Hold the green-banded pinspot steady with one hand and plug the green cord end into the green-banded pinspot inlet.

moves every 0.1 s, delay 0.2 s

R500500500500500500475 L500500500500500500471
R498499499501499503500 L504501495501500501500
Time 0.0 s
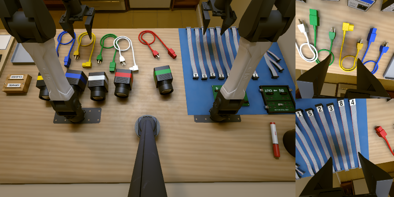C568 R574624379499600499400499499075 L428629377501600499400501498075

R495497499502498507500 L510501488502501501500
R488496496503496513500 L521505476502501502500
R479495493504494520500 L534506464503501502500
R470493488505492526500 L545505458
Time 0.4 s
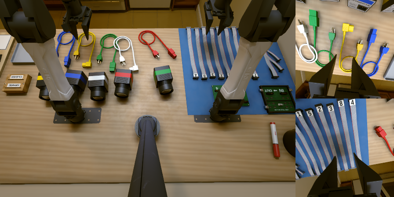C568 R574624379498600499400497499050 L428630376501600498400501499046

R460489485507490530500 L551506456506501501500
R452487482508489532500 L551508456
R446487480508489533500 L550510457
R442487478508490534500 L547511461505497500500
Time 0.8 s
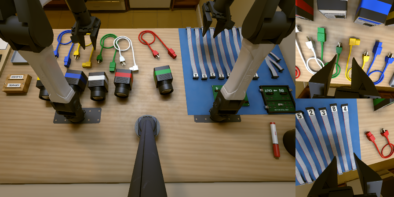C568 R568624376481598499402480494050 L440632363500600497400500503046

R438487477507491534500 L544511465505497500500
R437487477507491534500 L538510472
R439486479506492532500 L532510479
R446486483506493528500 L523510487503496501500
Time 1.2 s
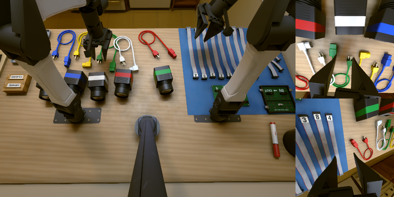C568 R556623369457590499411457487050 L453635351500600498400500505046

R454486487506494524500 L514512493
R464487491506496519500 L508510497502497501500
R473489494505497515500 L503508499
R481491496
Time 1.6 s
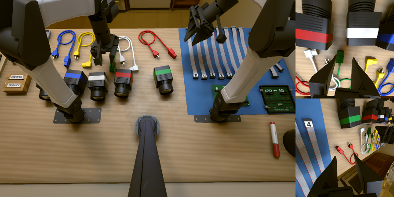C568 R543621363438579498423439481050 L459637346500600499400500504046

R487492498
hold
L500503500
hold
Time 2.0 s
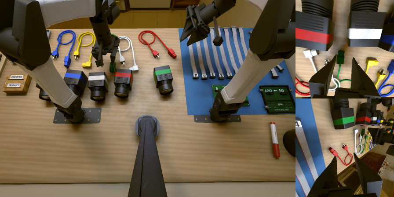C568 R539620362432574498428434478050 L460639346500600499400500503046

hold
L500504499
L502507501504497500500
L505512503507495499500
L507521504509493498500
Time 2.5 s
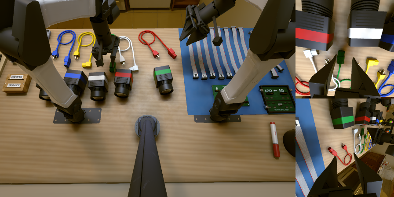C568 R538620363432573499429433477050 L460639346500600500400500503046

L509527505510492497500
L509530505509493497500
L507532505506494499500
L506526506
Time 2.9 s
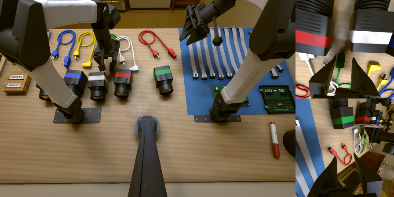C568 R538620363432573499429433477050 L460644345500600502400500499046

L504520506503498500500
L503516505
hold
hold
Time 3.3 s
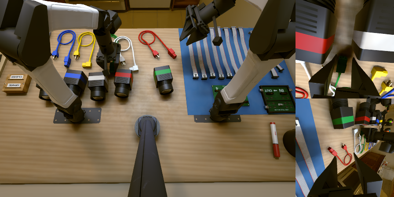C568 R538620363432573499429433477050 L462650346502600506400502495046

L499507499500499501460
L499506499500499502460
L498506498499499502463
hold
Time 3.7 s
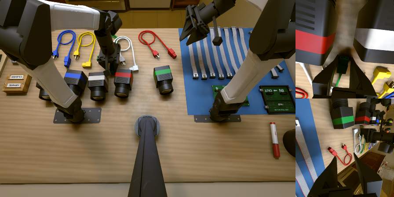C568 R538620363432573499429433477050 L462651347503600507400503495028

L498504497499500501500
R496496497 L498494496500501497500
R496497497 L497483495501503491500
R495497497502499506500 L497472495502505485500
R493496496503497510500 L497463497503507478500
R487493494504496514500 L498458501505508473500
R481491491505494517500 L499459501505510471500
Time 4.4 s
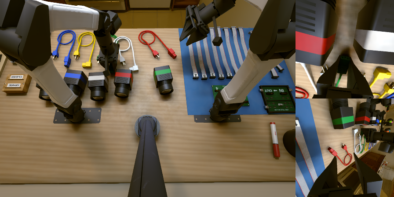C568 R538620362432573499429433478050 L462649347505600507400506495026

R476489488505494519500 L501465498504511470500
R472488487505494520500 L504469497504513470500
R469487485505494520500 L509472497506513469500
R466487484505494521500 L513473498508514468500
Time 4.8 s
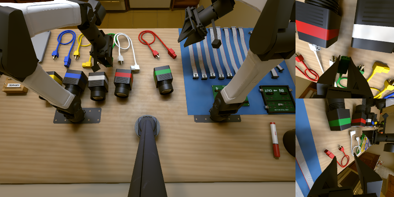C568 R536620361425567497436427476050 L460639349526596513404526499026

R464487484504494521500 L518474497509514467500
R463486485504495521500 L524474496510513467500
R463484486504495521500 L531474494510513466500
R462483486504495522500 L537474490509512466500
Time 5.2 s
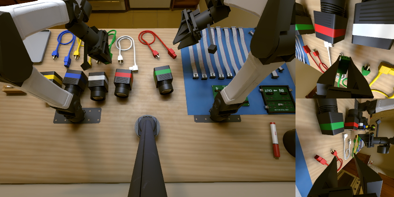C568 R529619356417556494448419472050 L460633349548587513412547507026

R463483486504495522500 L542473487509512466500
R464483485504495522500 L545472485509511466500
R466484485504495522500 L548472482509511466500
R467484486504495521500 L551471480509511465500
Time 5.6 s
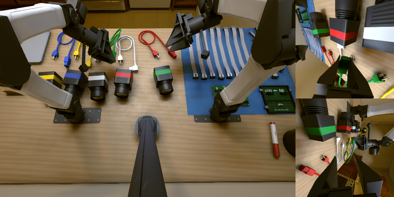C568 R520618352410543491461413469050 L467629346568572511427567516026

R469488488502494521500 L553470478509511465500
R471491491501494520500 L552470478508511465500
R474490492501494520500 L550473480507510466500
R478489492502494520500 L547475483506510467500
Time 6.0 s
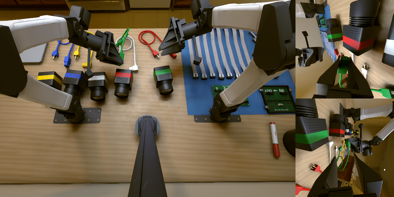C568 R511617348405530488475409468050 L477626341584553508446581524026

R482490492502494519500 L540475486506509468500
R487490492501494518500 L532474489507509470500
R491489493502494516500 L523475492506508474500
R494488494503494514500 L516476494507507479500
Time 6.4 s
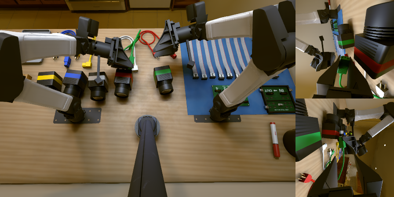C568 R505617346402516485489406467050 L489624335595532503468590529026

R497488494 L510477496507505484500
R499490493503495509500 L507480498
hold
L503491496504503495500
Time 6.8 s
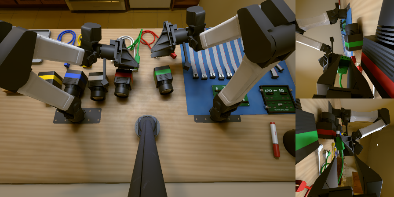C568 R503616346402505483501406466050 L494621334599516501485594531026

hold
hold
hold
hold
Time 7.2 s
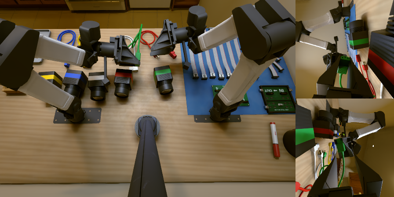C568 R503614345402501482506407464050 L495618335599510501490593535026

hold
hold
hold
hold
hold
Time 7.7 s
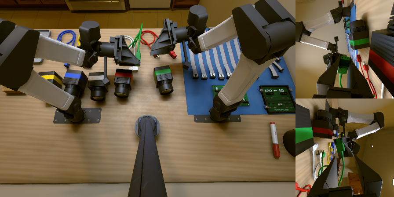C568 R503613345402500481507407463050 L495618334600510501491593535026

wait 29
R493504501500499501494 L500503497499501496500
R485504506501501502500 L499504497497500494500
R477506507501501504500 L499504497496500494500
R470505507502502505500
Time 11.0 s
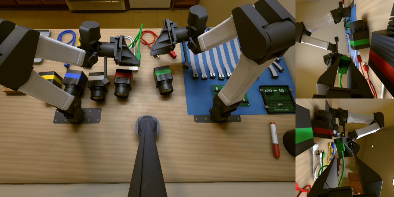C568 R503613345402500481507407463044 L495618334600510500491593535026

R466501507503502506500
R465498505 L500492498
R468497503
R472498503503503503500
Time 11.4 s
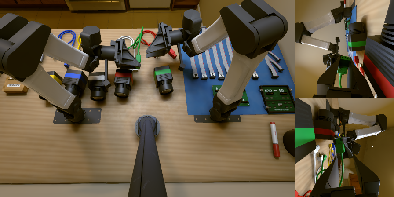C568 R497617345402499480508407465044 L495620334600507501493595529026

R478499504
R484500505
R488500506
hold
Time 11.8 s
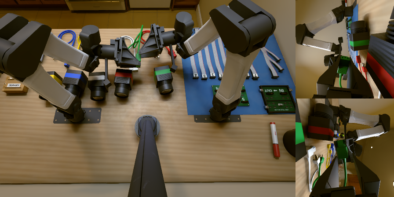C568 R490616344402497480511408463044 L495619334600505501495595531026

hold
hold
hold
hold
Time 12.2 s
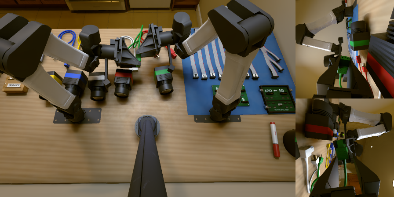C568 R488616345402496482511408462044 L495619334600505501495595531026

hold
hold
hold
hold
hold
hold
hold
hold
hold
hold
hold
hold
hold
L499500497501501499500
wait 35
R497504499498498501500
R499506494497496502460
R499506493496495502460
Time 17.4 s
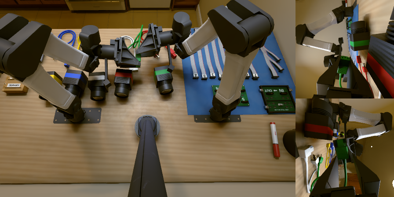C568 R488616345402496482511408462044 L495619334600505501495595531026

R500504493497495502469
hold
L500498498502501499520
hold
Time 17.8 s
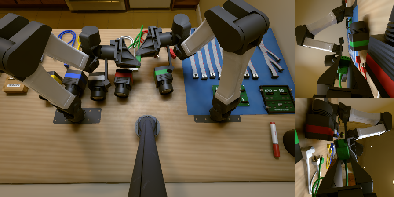C568 R488617344402495481512407464026 L495619334600505501495595530026

hold
hold
R500500497501498500500 L499498499502501499529
R501494501503499498500 L496492504505497501500
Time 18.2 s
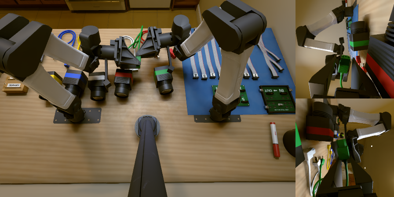C568 R488617344402494480513407466026 L495619334600505501495595530046

R503489506505500494500 L491486508508493505500
R505491510505503487500 L487484508509489510500
R506491514505504481500 L484484507508485516500
R508496517505505476500 L487489504504482521500
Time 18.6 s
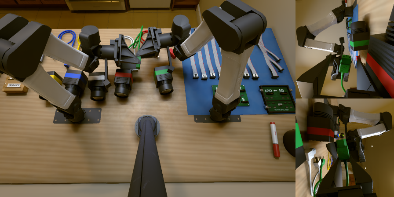C568 R489618344402495480511406467026 L495618334600505502495595532075

R509509519501506471500 L492496500499481525500
R511527516496505466500 L498502497495479528500
R512540511493504463500 L504505494493479529500
R514543508492504462500 L509510494493478530500
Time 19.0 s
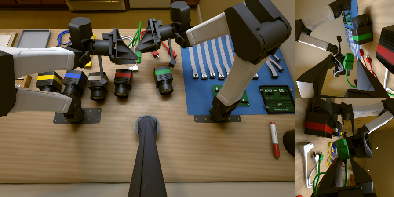C568 R489612348402509482499408460026 L492609335598512514483589542075

R515541508493503462500 L512514497493476532500
R516540509494503462500 L515516498494475532500
R517538510495503461500 L517516498496473533500
R519534510496503462500 L519514498499472531500
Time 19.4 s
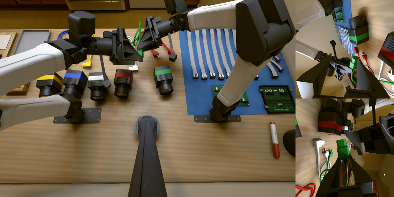C568 R490618352407533485474410464026 L497607331591532525461585536075

R520530509497503463500 L520516498501471531500
R522527509497503463500 L520519500502470530500
R524527510497503463500 L518522501504470530500
R526527510497503463500 L518523501505470529500
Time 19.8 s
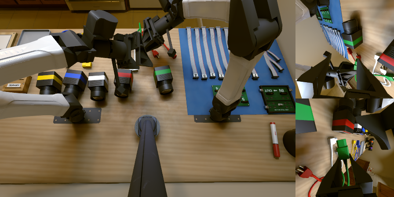C568 R493625356419557486449420468026 L505608327577553535438574527075

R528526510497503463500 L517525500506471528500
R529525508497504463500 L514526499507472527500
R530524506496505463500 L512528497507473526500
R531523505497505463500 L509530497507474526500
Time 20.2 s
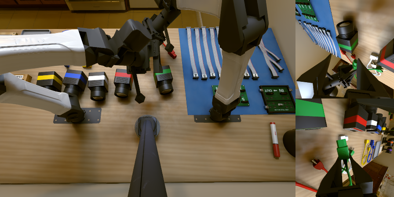C568 R496630359437576487429436471026 L514614324555568548418556514075

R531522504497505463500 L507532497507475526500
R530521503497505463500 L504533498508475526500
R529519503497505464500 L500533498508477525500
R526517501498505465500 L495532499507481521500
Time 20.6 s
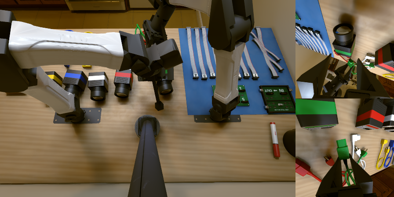C568 R501635361459590487414457474026 L521622321530576558407537500075

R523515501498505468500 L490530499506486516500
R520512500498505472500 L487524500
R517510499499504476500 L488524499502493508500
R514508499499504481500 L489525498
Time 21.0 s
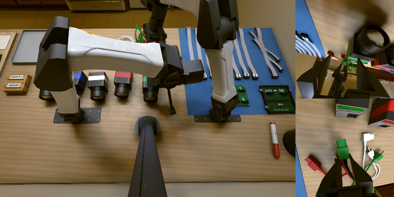C568 R506639362482598487405479476026 L524629320507576564403520486075

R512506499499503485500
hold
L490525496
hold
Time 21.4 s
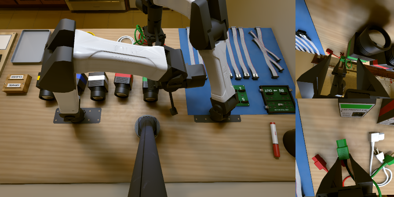C568 R508641362497599487403494478026 L524629320504574568404521483075

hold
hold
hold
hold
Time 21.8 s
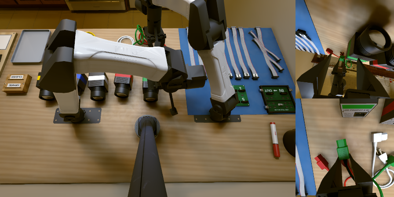C568 R509641362500599486402498479026 L524629320504573568404521483075

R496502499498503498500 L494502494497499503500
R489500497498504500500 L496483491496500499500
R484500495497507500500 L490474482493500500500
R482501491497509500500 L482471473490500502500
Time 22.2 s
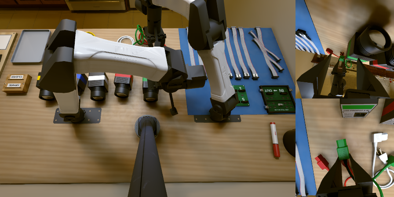C568 R509641362501599486402498479026 L524629320504573568404521482075

R481500487497511500500 L473476466487500505500
R481500483497513501500 L465487461486500507500
R482501482497513501500 L466502462486499508500
R483503482498513500500 L472514467486499507500
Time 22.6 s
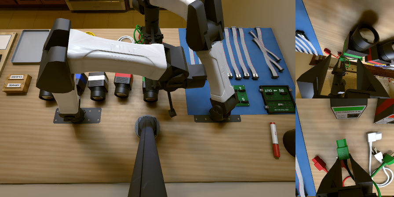C568 R505640361499599486401496484026 L521625316502577564403518482075

R485503483498512500500 L477525476488498509500
R487500486 L483531483489499510500
R489497489500508502500 L489525489
R492496491 L493521493494499506500
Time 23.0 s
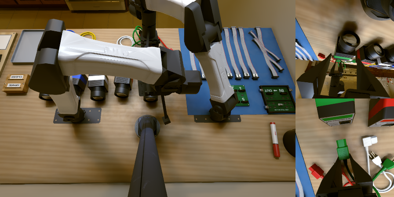C568 R501642356499599483400497492026 L514628308496583556402509481075

R494493494501505502500
L497515496
L498511497497500503500
hold
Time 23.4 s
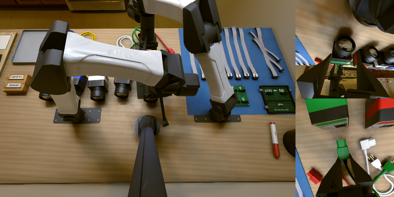C568 R499644354498599483400497497026 L512631307493585552402504480075

hold
hold
hold
hold
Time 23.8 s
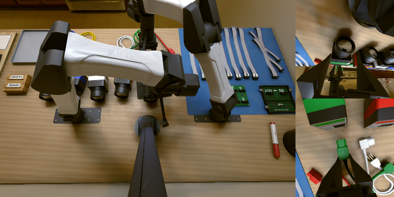C568 R499644355498599483400497498026 L512632306493585552402504480075

hold
hold
hold
hold
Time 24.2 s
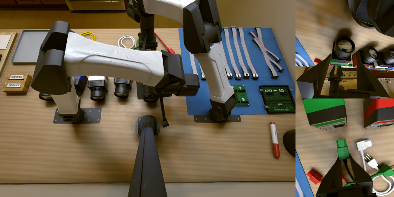C568 R499644355498599483400497498026 L512632306493585551402504480075

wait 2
L500515499500499502500
L501521500502499501500
L501530500
L501538501503498501500
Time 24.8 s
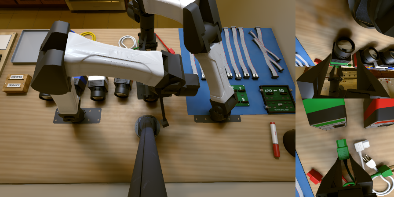C568 R499644355498599483400497498026 L512632306493586551402504480075

L502538503
L503535505
L504528505
L505521506
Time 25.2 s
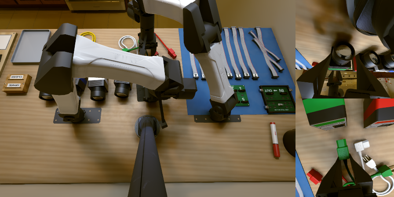C568 R499644355498599483400497498026 L511638306491585552402502479075

L504515505
hold
hold
L500508504502500501460
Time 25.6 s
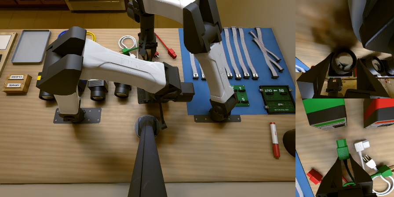C568 R499644355498599483400497498026 L512644306491585552402503479075

L499508504502500502460
L499507504502500501460
L499507504502500502490
L499507504502500502490
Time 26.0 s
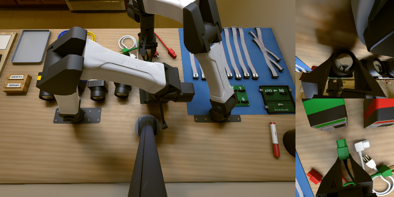C568 R499644355498599483400497498026 L513644307492585552402504479063

L499507504502500502490
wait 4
R496490494500500502500
R493489491500499502500
R493493488500496501500
R493497485500495501500
R494500483
R496503482499498501500
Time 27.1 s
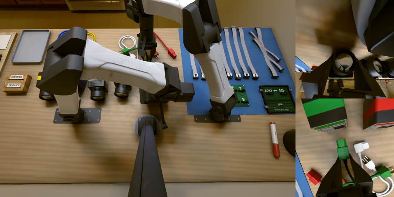C568 R498644353498599483400497497026 L513644307492585552402504479063

R498503483
R498499485
R496495485500501503500
R496493483500501503500
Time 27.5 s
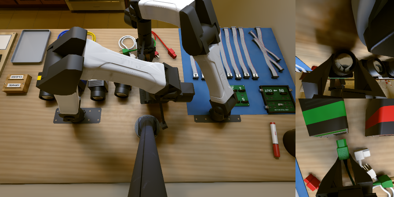C568 R498647349501598481400499493026 L513644307492585552402504479063

R496492482499500503500
R496493483
R496493486
L499507504
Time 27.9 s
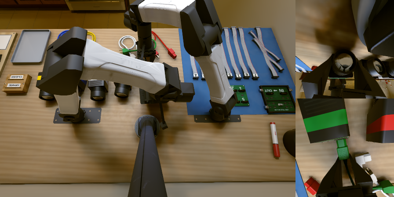C568 R497647346500598481400499493026 L513644307492585552402504479063

R498492489
R498491492498501502500
hold
hold
R502497473492498498500 L496501517507498502500
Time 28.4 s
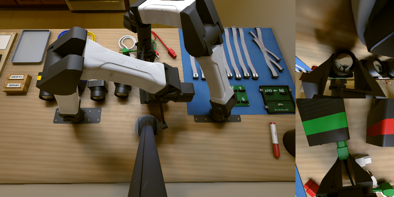C568 R497648345500598481400498493026 L512644307492585552402504478063

R507502454486495494500 L492496530512496502500
R512504437481493491500 L490492540516494503500
R518505422476492488500 L488490549520493503500
R521505415473492485500 L487489553522493503500
R524504413472491484500 L487489557523493503500
R525504413470482486500 L487488557523493503500
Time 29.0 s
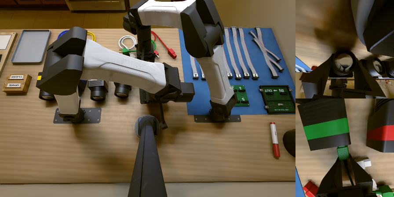C568 R496648342499598481401497490026 L511644307490585552403503478063

R526504414469474488500
R526503416469473488500
R528502418469478486500
R530502420470500479500 L487488557524494504500
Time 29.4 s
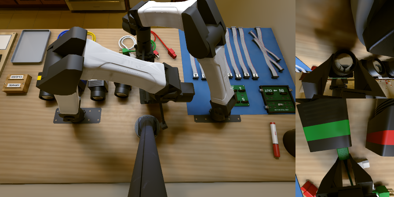C568 R496648340498598482401495485026 L511644307490585552403503477062

R533503422471521472500
R533503423471526470500
R533503423471522472500
R531502423468498479500
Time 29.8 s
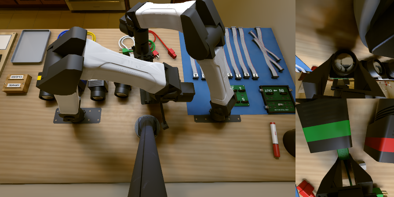C568 R495648339498599483402495483026 L512644307491585551403504476061

R529502423467475486500
R529502423466470488500
R530503422466473487500
R532503423467496479500 L486488558
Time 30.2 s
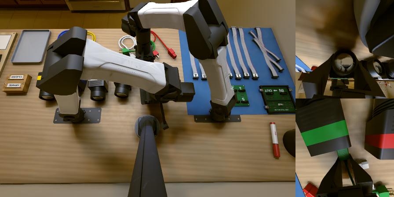C568 R495648339497599484401496489026 L512644307491585551403504476062

R534504423469520472500
R534504424469525470500
R534504424469522472500
R531502425468499480500
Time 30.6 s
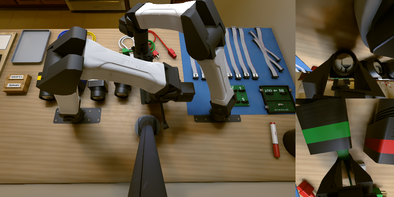C568 R494648339498599484402495482026 L512644307491585551403504476061

R530502425466477487500
R530502425466471488500
R531503424466475487500
R533503424467497480500
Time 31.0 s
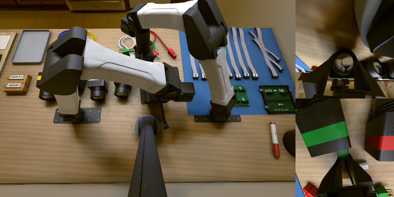C568 R495648339498599484401496488026 L512644307491585551403504476061

R535503425469520472500
R535504425469526471500
R534503426469522472500
R531502426468499480500
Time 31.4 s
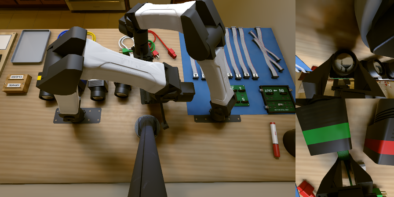C568 R494648338498599484402496483026 L512644307491585551403504476061

R530502426467476487500
R530502426466471488500
R531504425466475486500
R533504425467497479500
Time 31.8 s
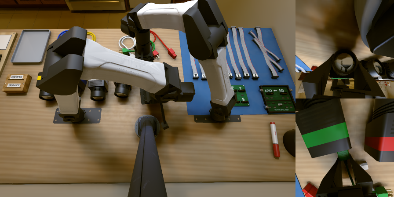C568 R495648338498599484401496488026 L512644307491585551403504476061

R534504426469520472500
R534504427470526471500
R534504427470524472500
R531503428470510477500
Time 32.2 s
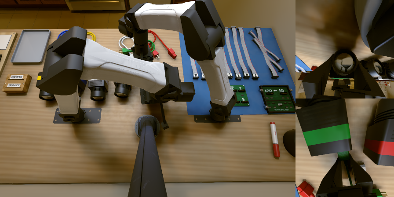C568 R494648338499599484402496482026 L512644307491585551403504476061

R530503428468497480500
R530503428468493481500
hold
hold
R527505445474497484500 L490491546519496504500
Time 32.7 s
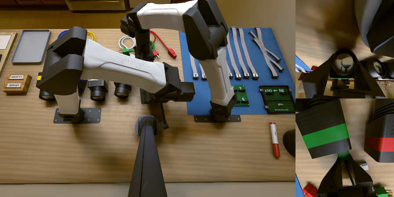C568 R495648338498599484401496489026 L512644307491585551403504476061

R523505463480499488500 L495495534514498502500
R517503481487502492500 L498497521509500501500
R512499499494504496500 L500499509504502501500
R507495515500507500500 L500500504502502501500
R504492529505508503500 L500500502501502501500
R502491529506508503500 L499501501
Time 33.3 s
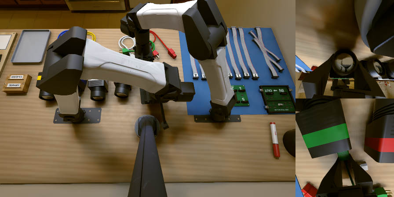C568 R495648339498599485401496489026 L513644307492586551403505477061

R500492524505506503500
R500494511502504502500
R500496500498501500500
R500497496497501499500
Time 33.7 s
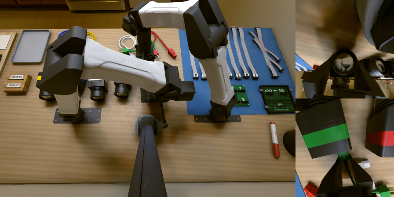C568 R497648342498599485400497493026 L514644308494584553402505480061

hold
R501497497
hold
R501497498497501499518 L497502497498498501514
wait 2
R500497498498501500500 L497502497
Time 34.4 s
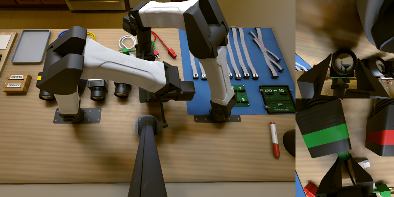C568 R497648342498599485400497493039 L514644308494584553402505480075

R499496500 L498500497
R498485505501502501500 L500488495498499499500
R498472511504502502500 L502474493497499498500
R498463520506502501500 L504458492
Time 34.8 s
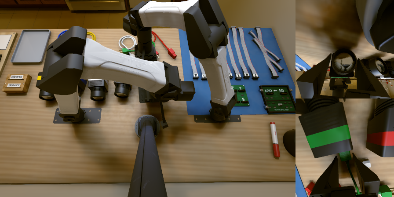C568 R498647342499599484400498493044 L513644308493585553402505479075

R498459529508501500500 L507445492
R500460534508501499500 L507446492498499498500
R503466535507500498500 L503455492499499501500
R508478529505500496500 L498467492499499504500
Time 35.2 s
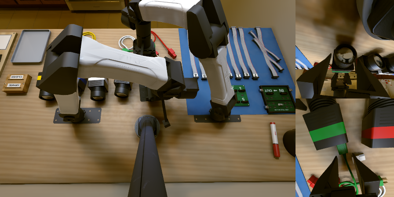C568 R496640346496599488400495494044 L515637307494585552402506479075

R511492521 L495478493
R512501512
hold
hold
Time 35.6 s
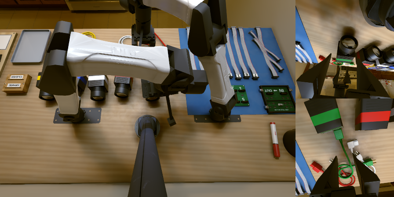C568 R495632354494600496400494495044 L517626306495585552403507479075

hold
hold
R503503503500499498500
hold
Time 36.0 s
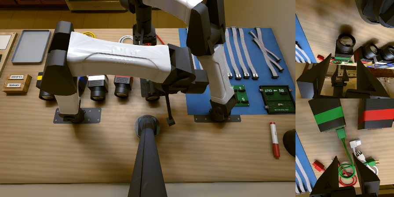C568 R496632355497600495400496494044 L515625306492585552402504478075

hold
hold
hold
hold
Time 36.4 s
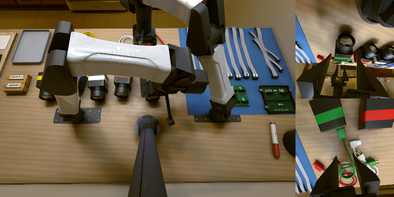C568 R496632355497600495400496494044 L515625306492585552402504478075

hold
hold
hold
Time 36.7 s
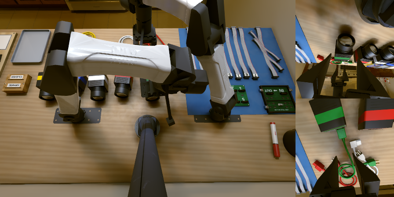C568 R496632355497600495400497494044 L515625306492585552402504478075

hold
hold
hold
hold
hold
hold
hold
hold
hold
hold
hold
hold
hold
hold
hold
hold
hold
hold
hold
hold
hold
hold
hold
hold
L502502496
hold
hold
hold
hold
hold
hold
hold
hold
hold
hold
hold
hold
hold
hold
hold
hold
hold
hold
hold
hold
hold
hold
hold
hold
hold
hold
hold
hold
hold
hold
hold
hold
hold
hold
hold
L502502496
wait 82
done
